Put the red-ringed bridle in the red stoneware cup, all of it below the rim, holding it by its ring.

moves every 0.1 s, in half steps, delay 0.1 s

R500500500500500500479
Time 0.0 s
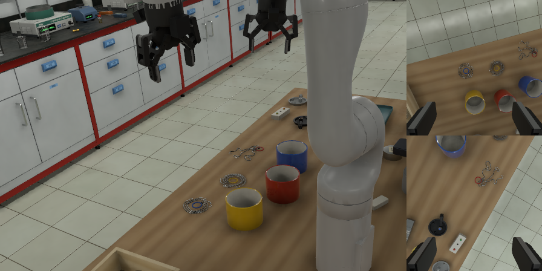C527 R535588550489599491401490507085e617482551 L476571472500599513574491567086e539477417

R499510498496502501500
R498526494490506501500
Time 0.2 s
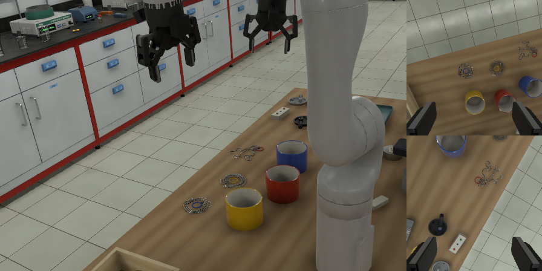C527 R535588550489599490401490508078e617482551 L476571472500599513574491567086e539477417

R495548489482512503500
R492564486474516505500
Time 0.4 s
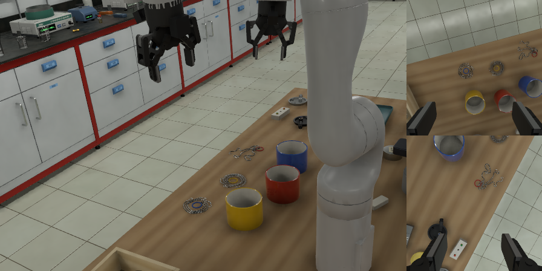C527 R534592549488598486401490511064e616483552 L476571472500599513574491567086e539477417

R491574484468516505500
R491576484467518507500
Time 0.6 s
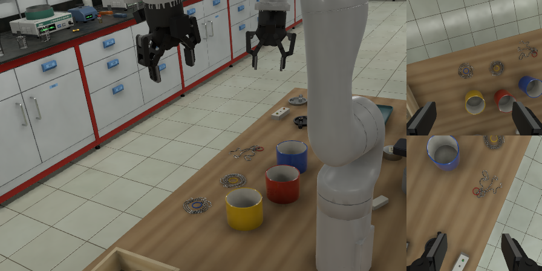C527 R534600547486596476402490519064e614484556 L476571472500599514574491567086e539477417

R491576484469518507500
R492576486469518507500
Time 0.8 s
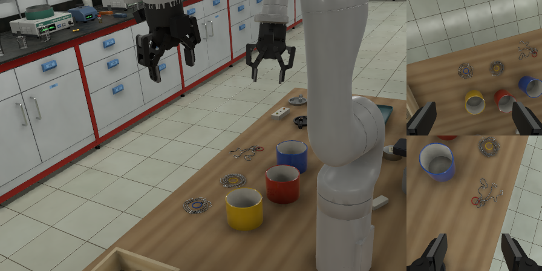C527 R533609545482592466404491526064e610487562 L476571472500599514574490567086e539477417

R492576486469518507500
R490576486469520507500
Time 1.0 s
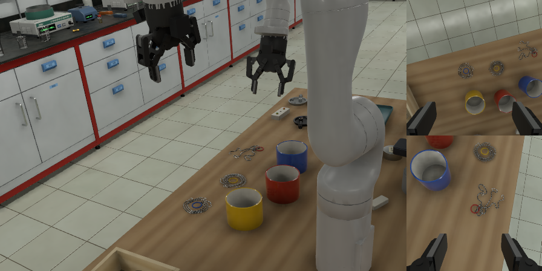C527 R532617543478587457406493534064e607491570 L476571472500599514574491567086e539477417

R492572486469518507500
R493568490471516506500e479582610
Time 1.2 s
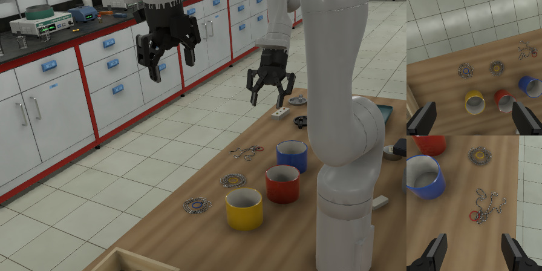C527 R531623542474583451408494539064e603497580 L476571472500599514574490567086e539477417

R493558491476514505500
R494542493483512505500
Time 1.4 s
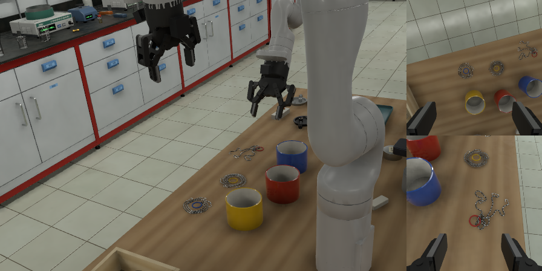C527 R530633540468575442411498546064e600506592 L476571472500599514574491567086e539477417

R496524495488508503500
hold
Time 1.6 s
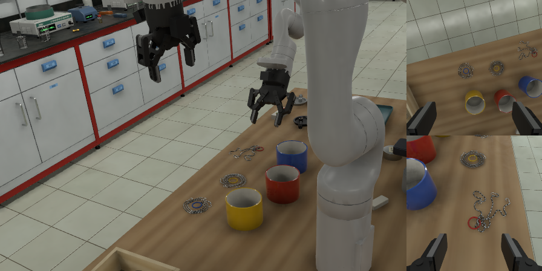C527 R529636539466572440413499549064e599513600 L476571472500599514574491567086e539477417

hold
hold
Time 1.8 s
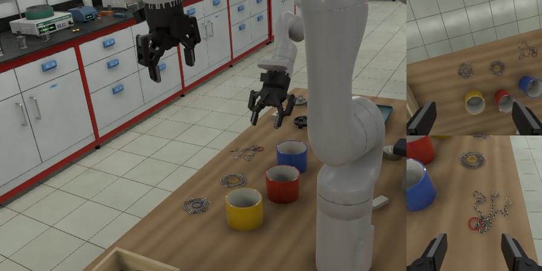C527 R529637539465571439414500550064e599516603 L476571472500599514574491567086e539477417

R498502499498500501473
R490508486493498504500
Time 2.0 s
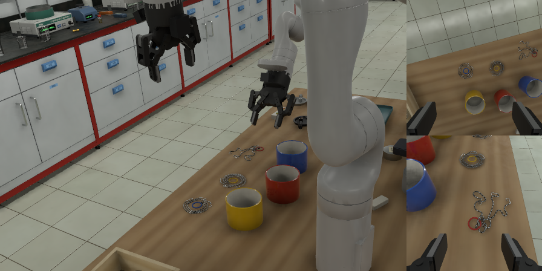C527 R529637539464571439414500550064e599516603 L476571472500599513574491567086e539477417

R484518473488496510500
R479532462483494513500
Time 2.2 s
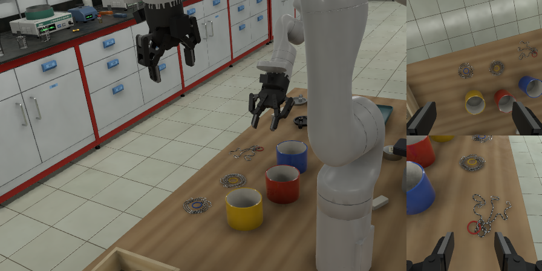C527 R528639537464568436413500549040e599519605 L476571472500599513574491567086e539477417

R477540463479494514500
R485536475482496511500
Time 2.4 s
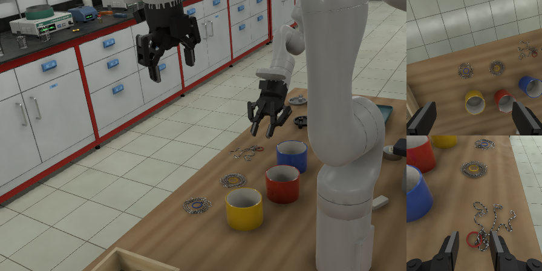C527 R525643533462561430412499547037e597528612 L476571472500599513574491567086e539477417

R493526491490498507500
R498514499
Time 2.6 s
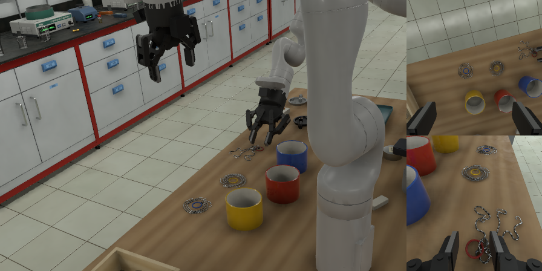C527 R524646530461556427411499546037e596540618 L476571472500599513574491567086e539477417

hold
hold
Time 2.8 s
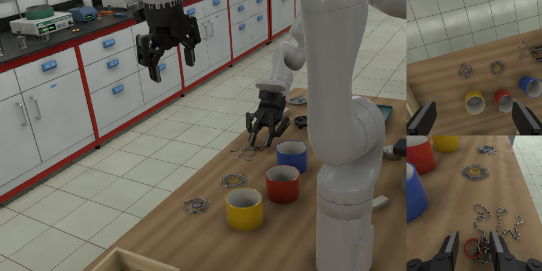C527 R524647530461554426411498546037e596544620 L476571472500599513574491567086e539477417

hold
R500508500
R502514499500498500493
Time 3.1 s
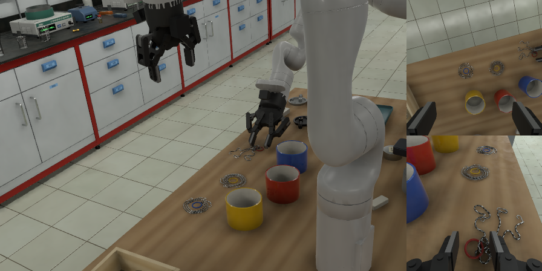C527 R524647530461554426411498546037e596544620 L476571472500599513574491567086e539477417

R502510499
hold
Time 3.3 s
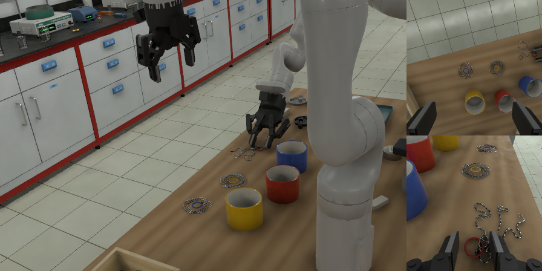C527 R524649530461554425411498545037e596545621 L476571472500599513574491567086e539477417

hold
R496506501502502499489
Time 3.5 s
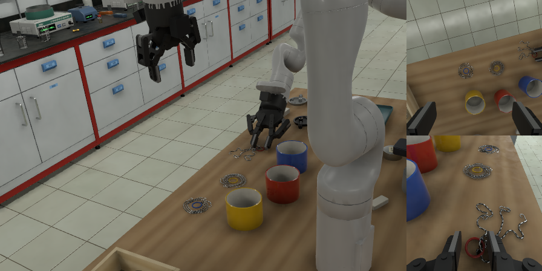C527 R524648530462554425411499545031e596545621 L476571472500599513574491567086e539477417

hold
hold
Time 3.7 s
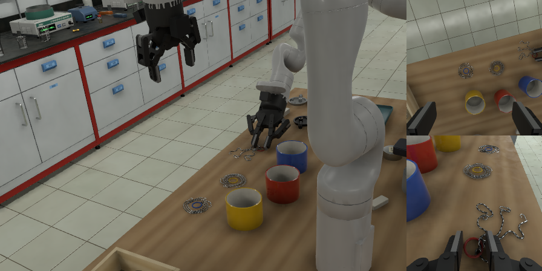C527 R524648530462554425411499545023e596545620 L476571472500599513574491567086e539477417

hold
R497506503500502500495
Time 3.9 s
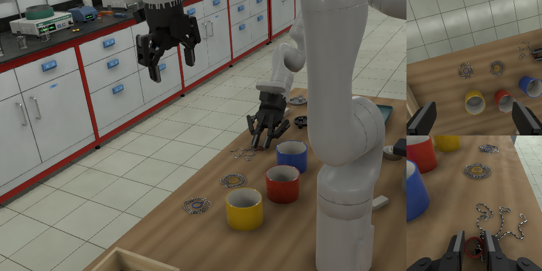C527 R524648530462554425411499545023e596545620 L476571472500599513574491567086e539477417

hold
hold
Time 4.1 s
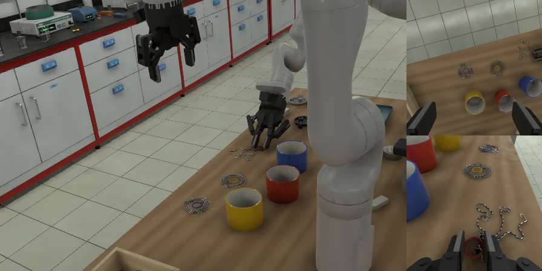C527 R524648530462554425411499545023e596545620 L476571472500599513574491567086e539477417

R497494503502500501500
R498480501506500498500
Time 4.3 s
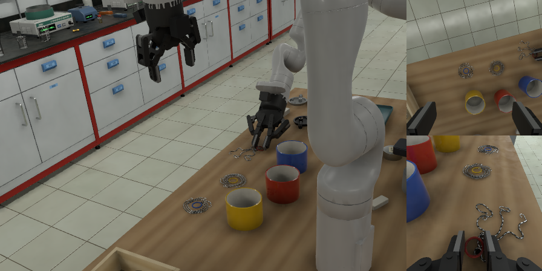C527 R524648530462554425411499545023e596546621 L476571472500599513574491567086e539477417

R499454498511500495500e494414450
R499434496518500491500
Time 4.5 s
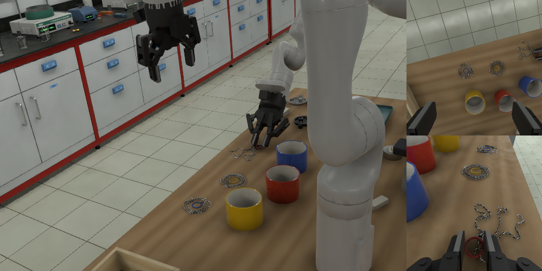C527 R524648530461555426411499545023e596542619 L476571472500599513574491567086e539477417

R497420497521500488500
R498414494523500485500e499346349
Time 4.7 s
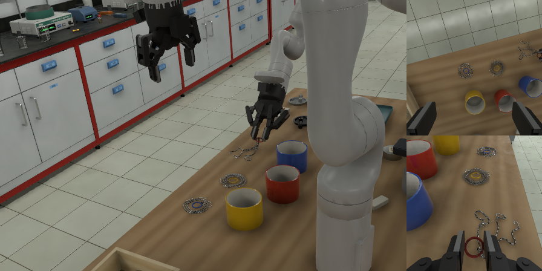C527 R524639530463561430411498546023e595529611 L476571472500599513574491567086e539477417

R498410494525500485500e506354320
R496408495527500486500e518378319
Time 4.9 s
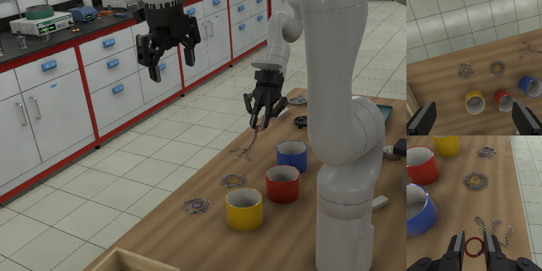C527 R524630530467569436411499546023e595512595 L476571472500599513574491567086e539477417

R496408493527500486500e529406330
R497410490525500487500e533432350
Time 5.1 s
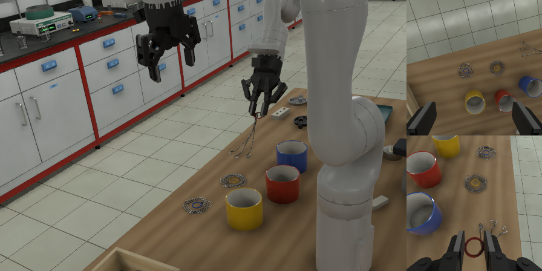C527 R523620529470576443411500546023e597498575 L476571472500599513574491567086e539477417

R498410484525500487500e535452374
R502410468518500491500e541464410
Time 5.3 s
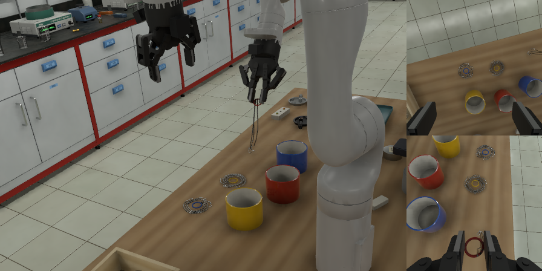C527 R523610528474583450411500546023e601490559 L476571472500599513574491567086e539477417

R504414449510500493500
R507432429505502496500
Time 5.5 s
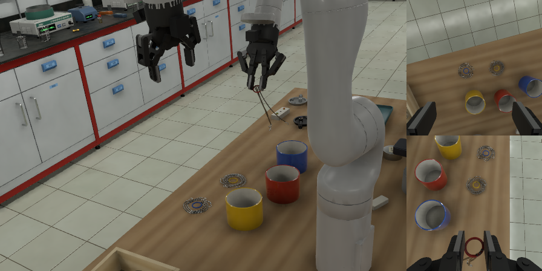C527 R523602526476586455411499546023e606486549 L476571472500599513574491567086e539477417

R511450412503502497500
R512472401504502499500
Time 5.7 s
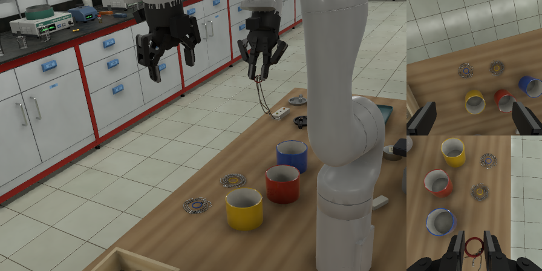C527 R524592517478588459412500547023e611484544 L476571472500599513574491567086e539477417

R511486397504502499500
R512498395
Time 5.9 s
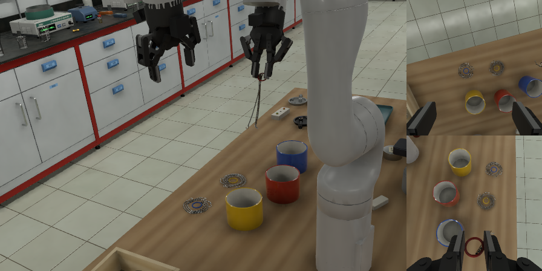C527 R526588507478589460412500548023e614482540 L476571472500599513574491567086e539477417

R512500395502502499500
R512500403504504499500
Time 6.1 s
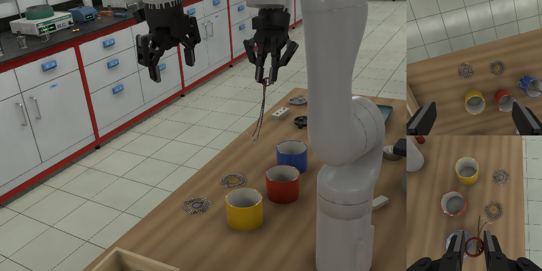C527 R527588495479590461412500548023e614482536 L476571472500599513574491567086e539477417

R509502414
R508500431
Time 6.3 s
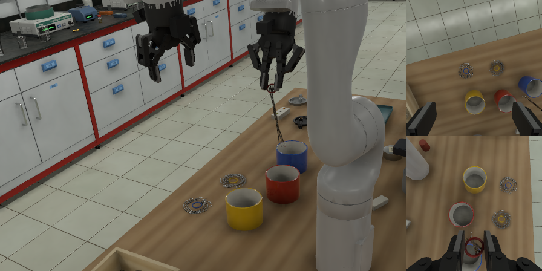C527 R528588486479590462413500549023e614482531 L476571472500599513574491567086e539477417

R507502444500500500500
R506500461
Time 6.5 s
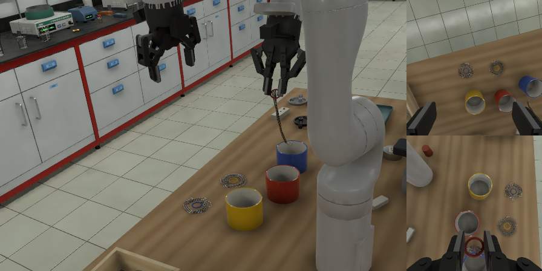C527 R529588476478590463413500550023e614483528 L476571472500599513574491567086e539477417

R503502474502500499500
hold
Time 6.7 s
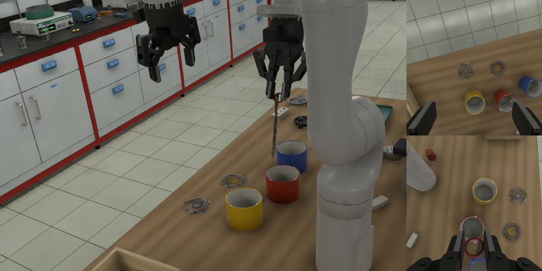C527 R530588472478590463413500550023e614483527 L476571472500599513574491567086e539477417

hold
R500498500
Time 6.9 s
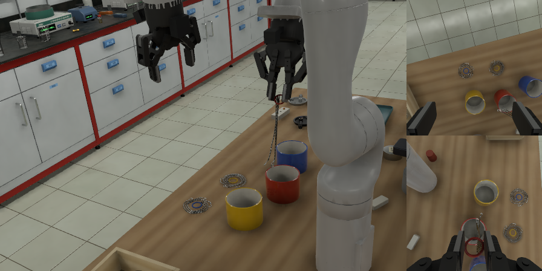C527 R530588469479591464414499550023e613483526 L476571472500599513574491567086e539477417

hold
hold
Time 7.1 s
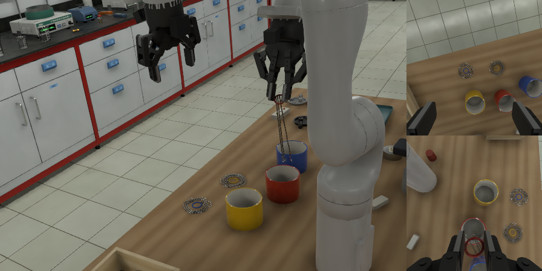C527 R530588469479591464414499550023e613483526 L476571472500599513574491567086e539477417

hold
hold
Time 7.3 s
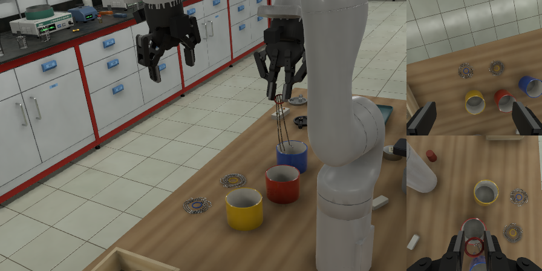C527 R530588469478591464414499550023e614483526 L476571472500599513574491567086e539477417

hold
hold
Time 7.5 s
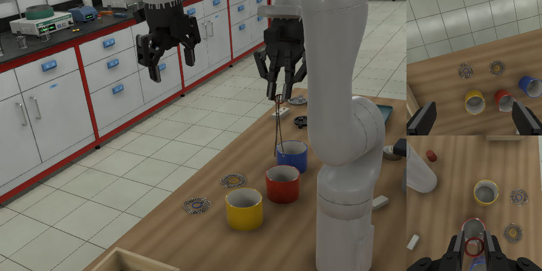C527 R530588469478591464414499550023e614483526 L476571472500599513574491567086e539477417

hold
hold
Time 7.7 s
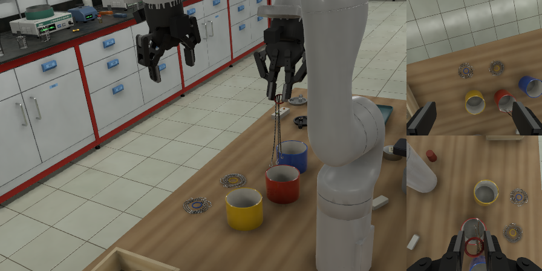C527 R530588469478591464414499550023e614483526 L476571472500599513574491567086e539477417

hold
hold
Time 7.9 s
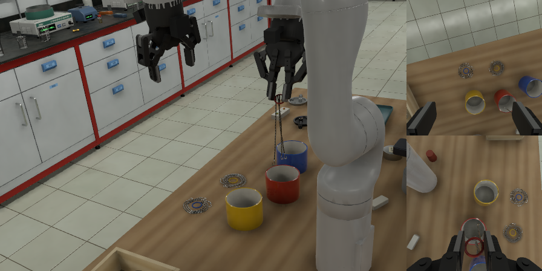C527 R530588469478591464414499550023e614483526 L476571472500599513574491567086e539477417

hold
hold
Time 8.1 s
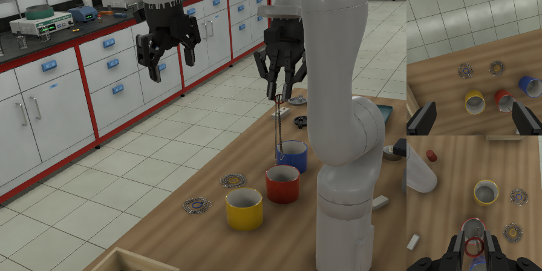C527 R530588469478591464414499550023e614483526 L476571472500599513574491567086e539477417

hold
hold
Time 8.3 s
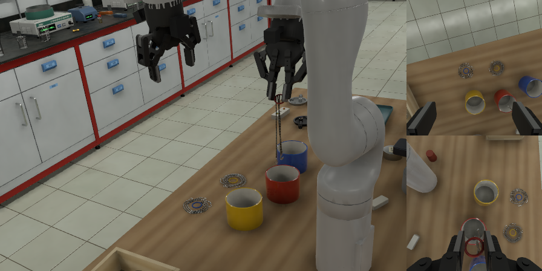C527 R530588469478591464414499550023e614483526 L476571472500599513574491567086e539477417

hold
hold
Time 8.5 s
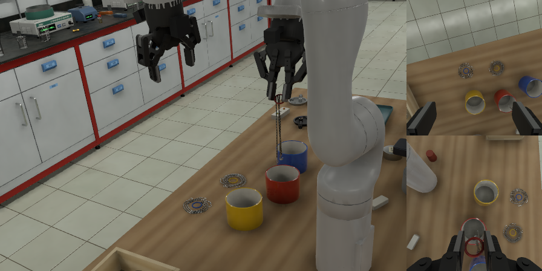C527 R530588469478591464414499550023e614483526 L476571472500599513574491567086e539477417

hold
hold
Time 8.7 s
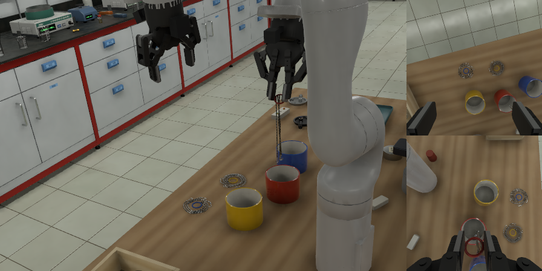C527 R530588469478591464414499550023e614483526 L476571472500599513574491567086e539477417

hold
hold
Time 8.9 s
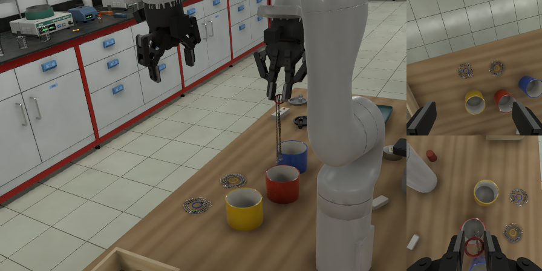C527 R530588469478591464414499550023e614483526 L476571472500599513574491567086e539477417

hold
hold
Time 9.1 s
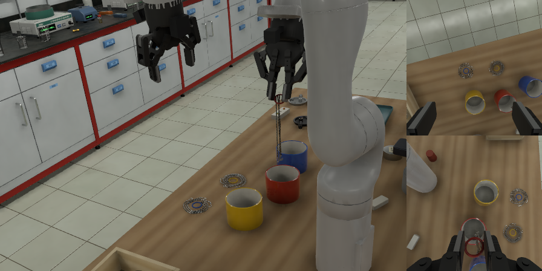C527 R530588469478591464414499550023e614483526 L476571472500599513574491567086e539477417

hold
hold
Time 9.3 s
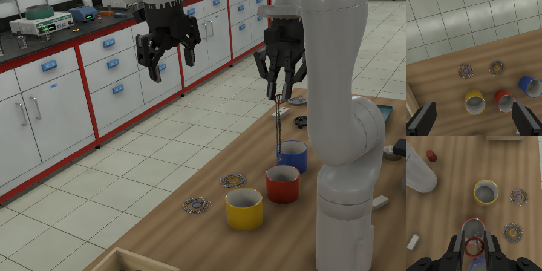C527 R530588469478591464414499550023e614483526 L476571472500599513574491567086e539477417

hold
hold
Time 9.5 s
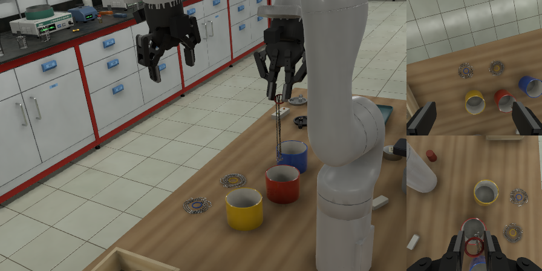C527 R530588469478591464414499550023e614483526 L476571472500599513574491567086e539477417

hold
hold
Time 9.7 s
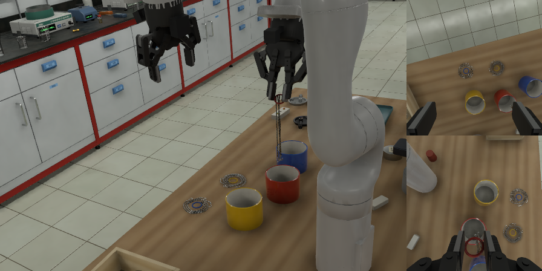C527 R530588469478591464414499550023e614483526 L476571472500599513574491567086e539477417

hold
R502520501
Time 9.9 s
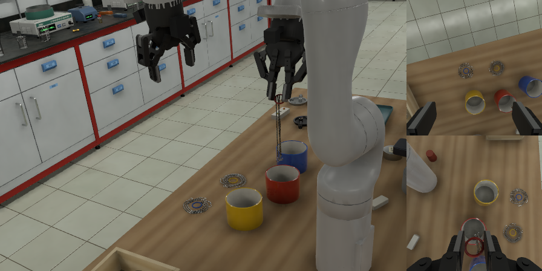C527 R530588469478591464414499550023e614483526 L476571472500599513574491567086e539477417

R504544501
R504574501501500498500e471514485
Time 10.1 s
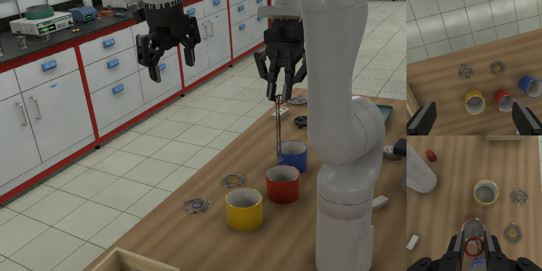C527 R530589469478591464413499550023e613483526 L476571472500599513574491567086e539477417

R502590499503502497500
R502602499509502493500
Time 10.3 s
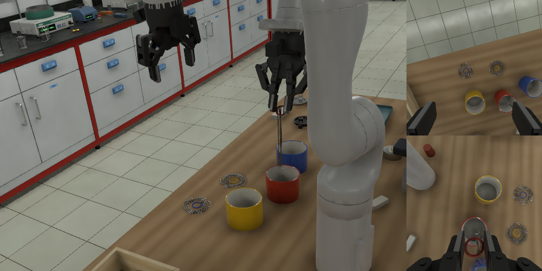C527 R530597469479591464413500550023e610485524 L476571472500599513574491567086e539477417

R501602496514500492500
R499602498516500491500
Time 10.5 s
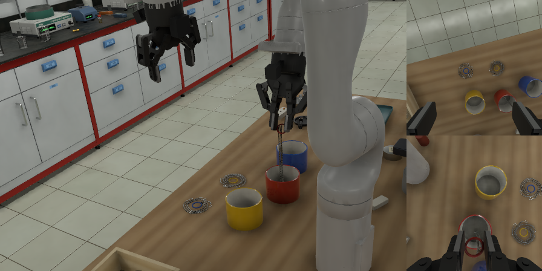C527 R531609469481593467414501551023e604488521 L476571472500599513574491567086e539477417

R499600498516500491500
R498590499514500492500
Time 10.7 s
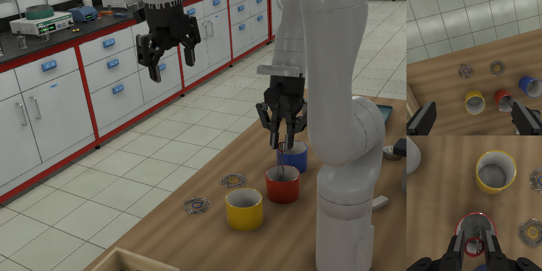C527 R531620469485595473414501551023e597493515 L476571472500599513574491567086e539477417

R499578496513500494500e465544448
R500562500e475534463
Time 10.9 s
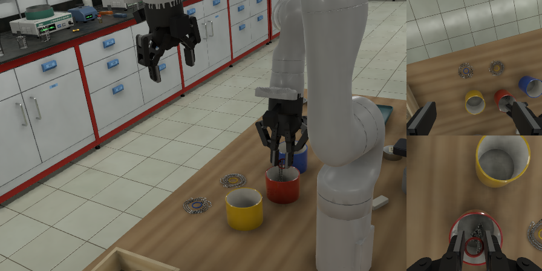C527 R530628469488597477414501551023e591499510 L476571472500599513574491567086e539477417

R500548500502500499500
R501534502
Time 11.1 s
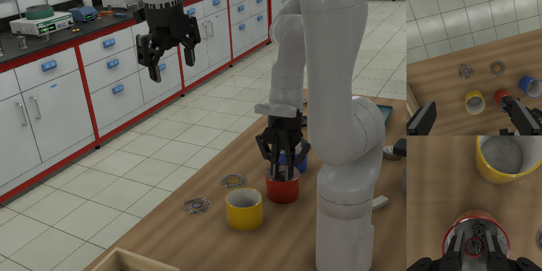C527 R530638469490598482414500551023e588503505 L476571472500599513574491567086e539477417

R502522499
R500508500
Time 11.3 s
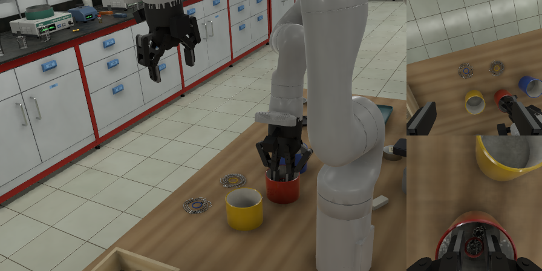C527 R531642469490598482414501550023e586505504 L476571472500599513574491567086e539477417

hold
hold
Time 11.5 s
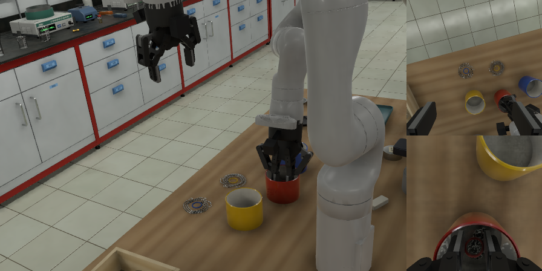C527 R530643469490598482414500550023e586505504 L476571472500599513574491567086e539477417

R500500500
hold
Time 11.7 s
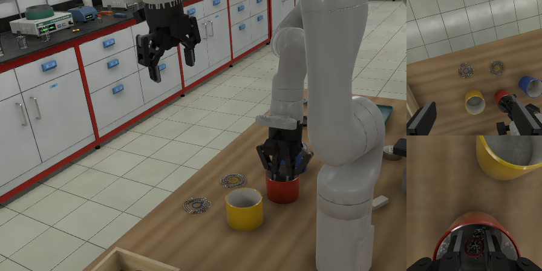C527 R531643469490598482414500551023e585505505 L476571472500599513574491567086e539477417

hold
hold
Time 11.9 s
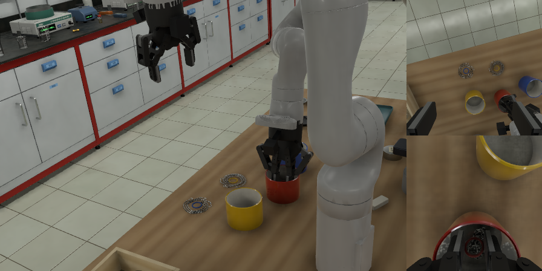C527 R531643469490598482414500551023e585505505 L476571472500599513574491567086e539477417

hold
hold
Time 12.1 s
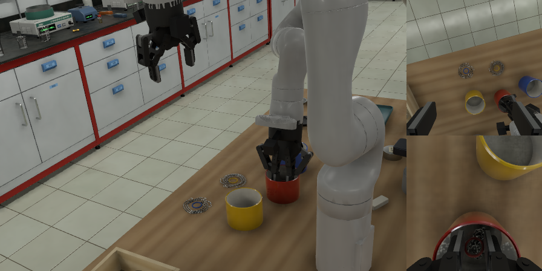C527 R531643469490598482414500551023e585505504 L476571472500599513574491567086e539477417

hold
hold
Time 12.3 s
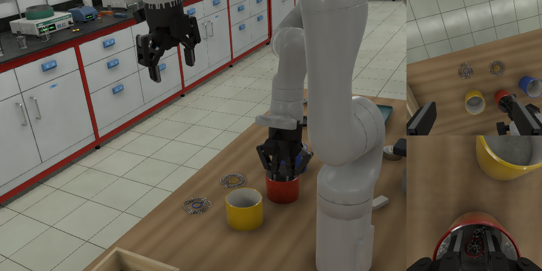C527 R531643469490598482414500551023e585505504 L476571472500599513574491567086e539477417

hold
hold
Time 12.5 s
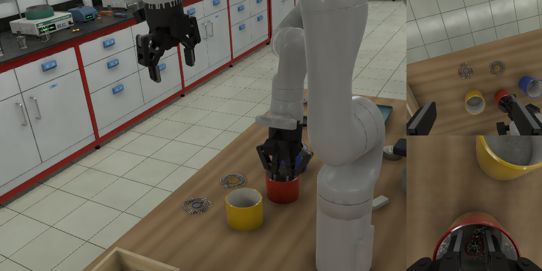C527 R531643469490598482414500551023e585505504 L476571472500599513574491567086e539477417

R500500500500500500510
R500500500500500500506
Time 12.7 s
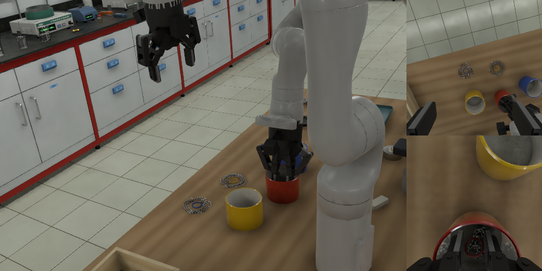C527 R531643469490598482414501551023e585505504 L476571472500599513574491567086e539477417

hold
hold
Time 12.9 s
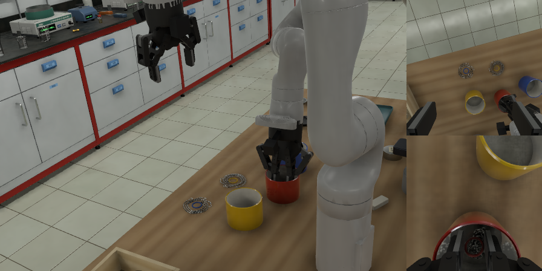C527 R531643469490598482414501551024e585505505 L476571472500599513574491567086e539477417

hold
R500488500
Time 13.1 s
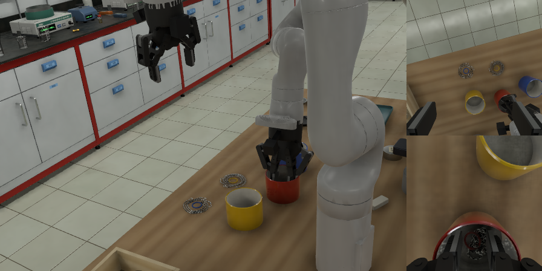C527 R531643469490598482414501551029e585505505 L476571472500599513574491567086e539477417

R500474500
R498454499
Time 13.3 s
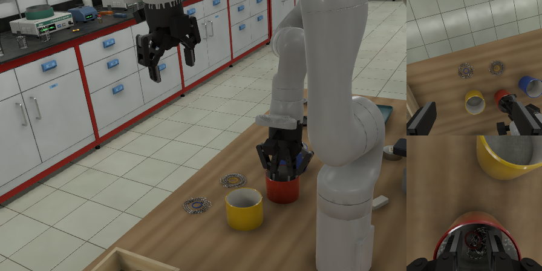C527 R531643469490598482414501551029e586505505 L476571472500599513574491567086e539477417

R500442500
R501428504493500504500
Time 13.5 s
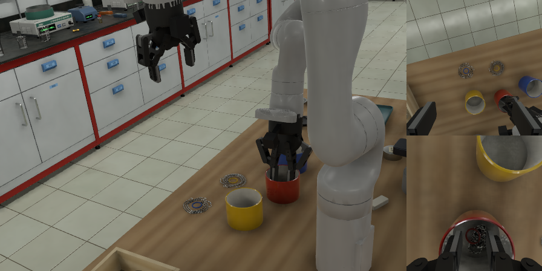C527 R531638469490598482414501551029e588503506 L476571472500599513574491567086e539477417

R505422511486500508500
R508422521482502511500
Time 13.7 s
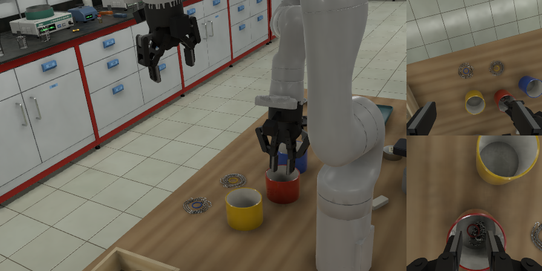C527 R531630469489597479414500550029e592498509 L476571472500599513574491567086e539477417

R515426525480500512540
R516440529482500509540
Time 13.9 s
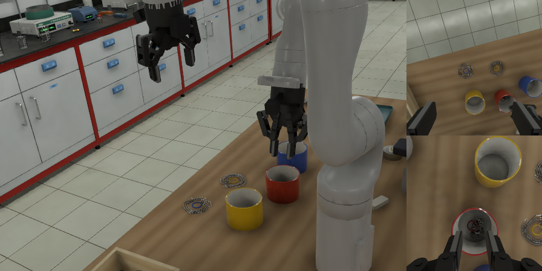C527 R532621471484595473414500551029e598493517 L476571472500599513574491567086e539477417

R513454525487500506540
R510476514492500502539
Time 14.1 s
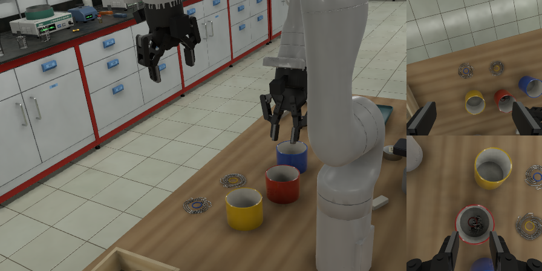C527 R533614474480592467414500551047e603488525 L476571472500599514574490567086e539477417

R504492505
hold
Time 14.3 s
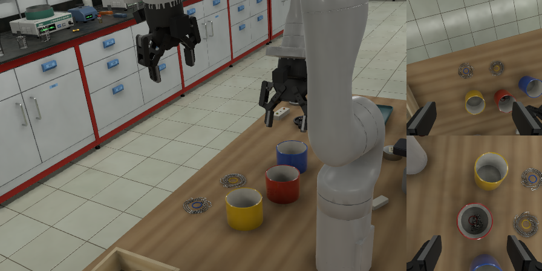C527 R535611476479591464414500551084e606486528 L476571472500599514574491567086e539477417

hold
hold
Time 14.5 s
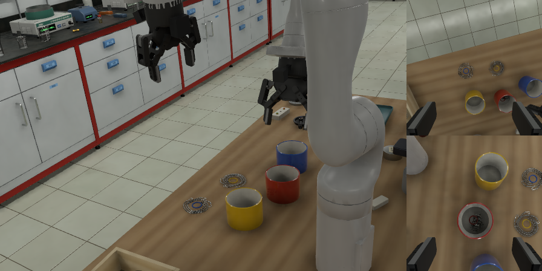C527 R535611476479591464414500551085e606486529 L476571472500599513574491567086e539477417

hold
hold
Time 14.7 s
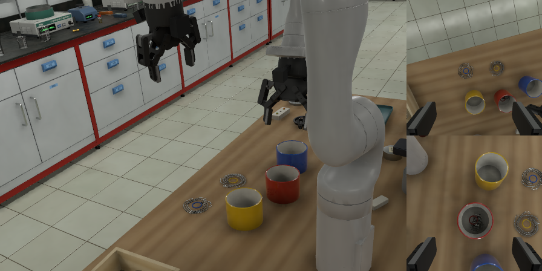C527 R535611476479591464414501551085e606486529 L476571472500599513574491567086e539477417

hold
hold
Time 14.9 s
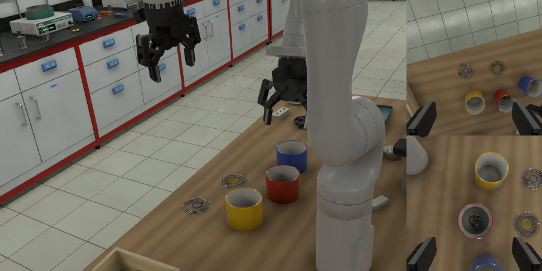C527 R535611476479591464414501551085e606486529 L476571472500599513574491567086e539477417

hold
hold
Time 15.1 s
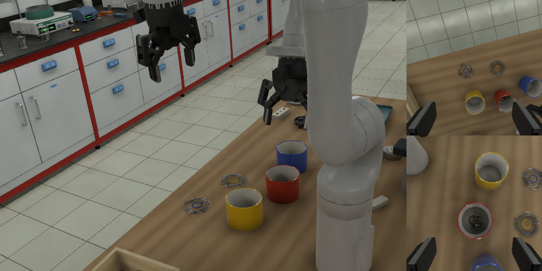C527 R535611476479591464414501551085e606486529 L476571472500599513574491567086e539477417

hold
hold
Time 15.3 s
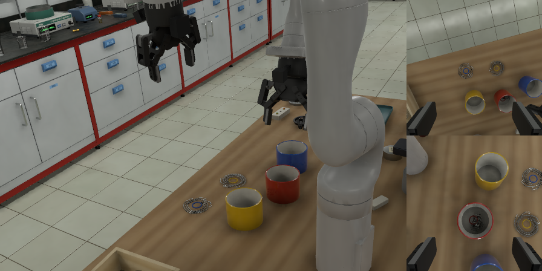C527 R535611476479591464414501551085e606486529 L476571472500599513574491567086e539477417

hold
hold
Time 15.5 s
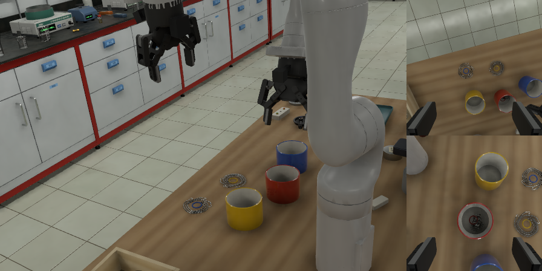C527 R535611476479591464414501551085e606486529 L476571472500599513574491567086e539477417

done
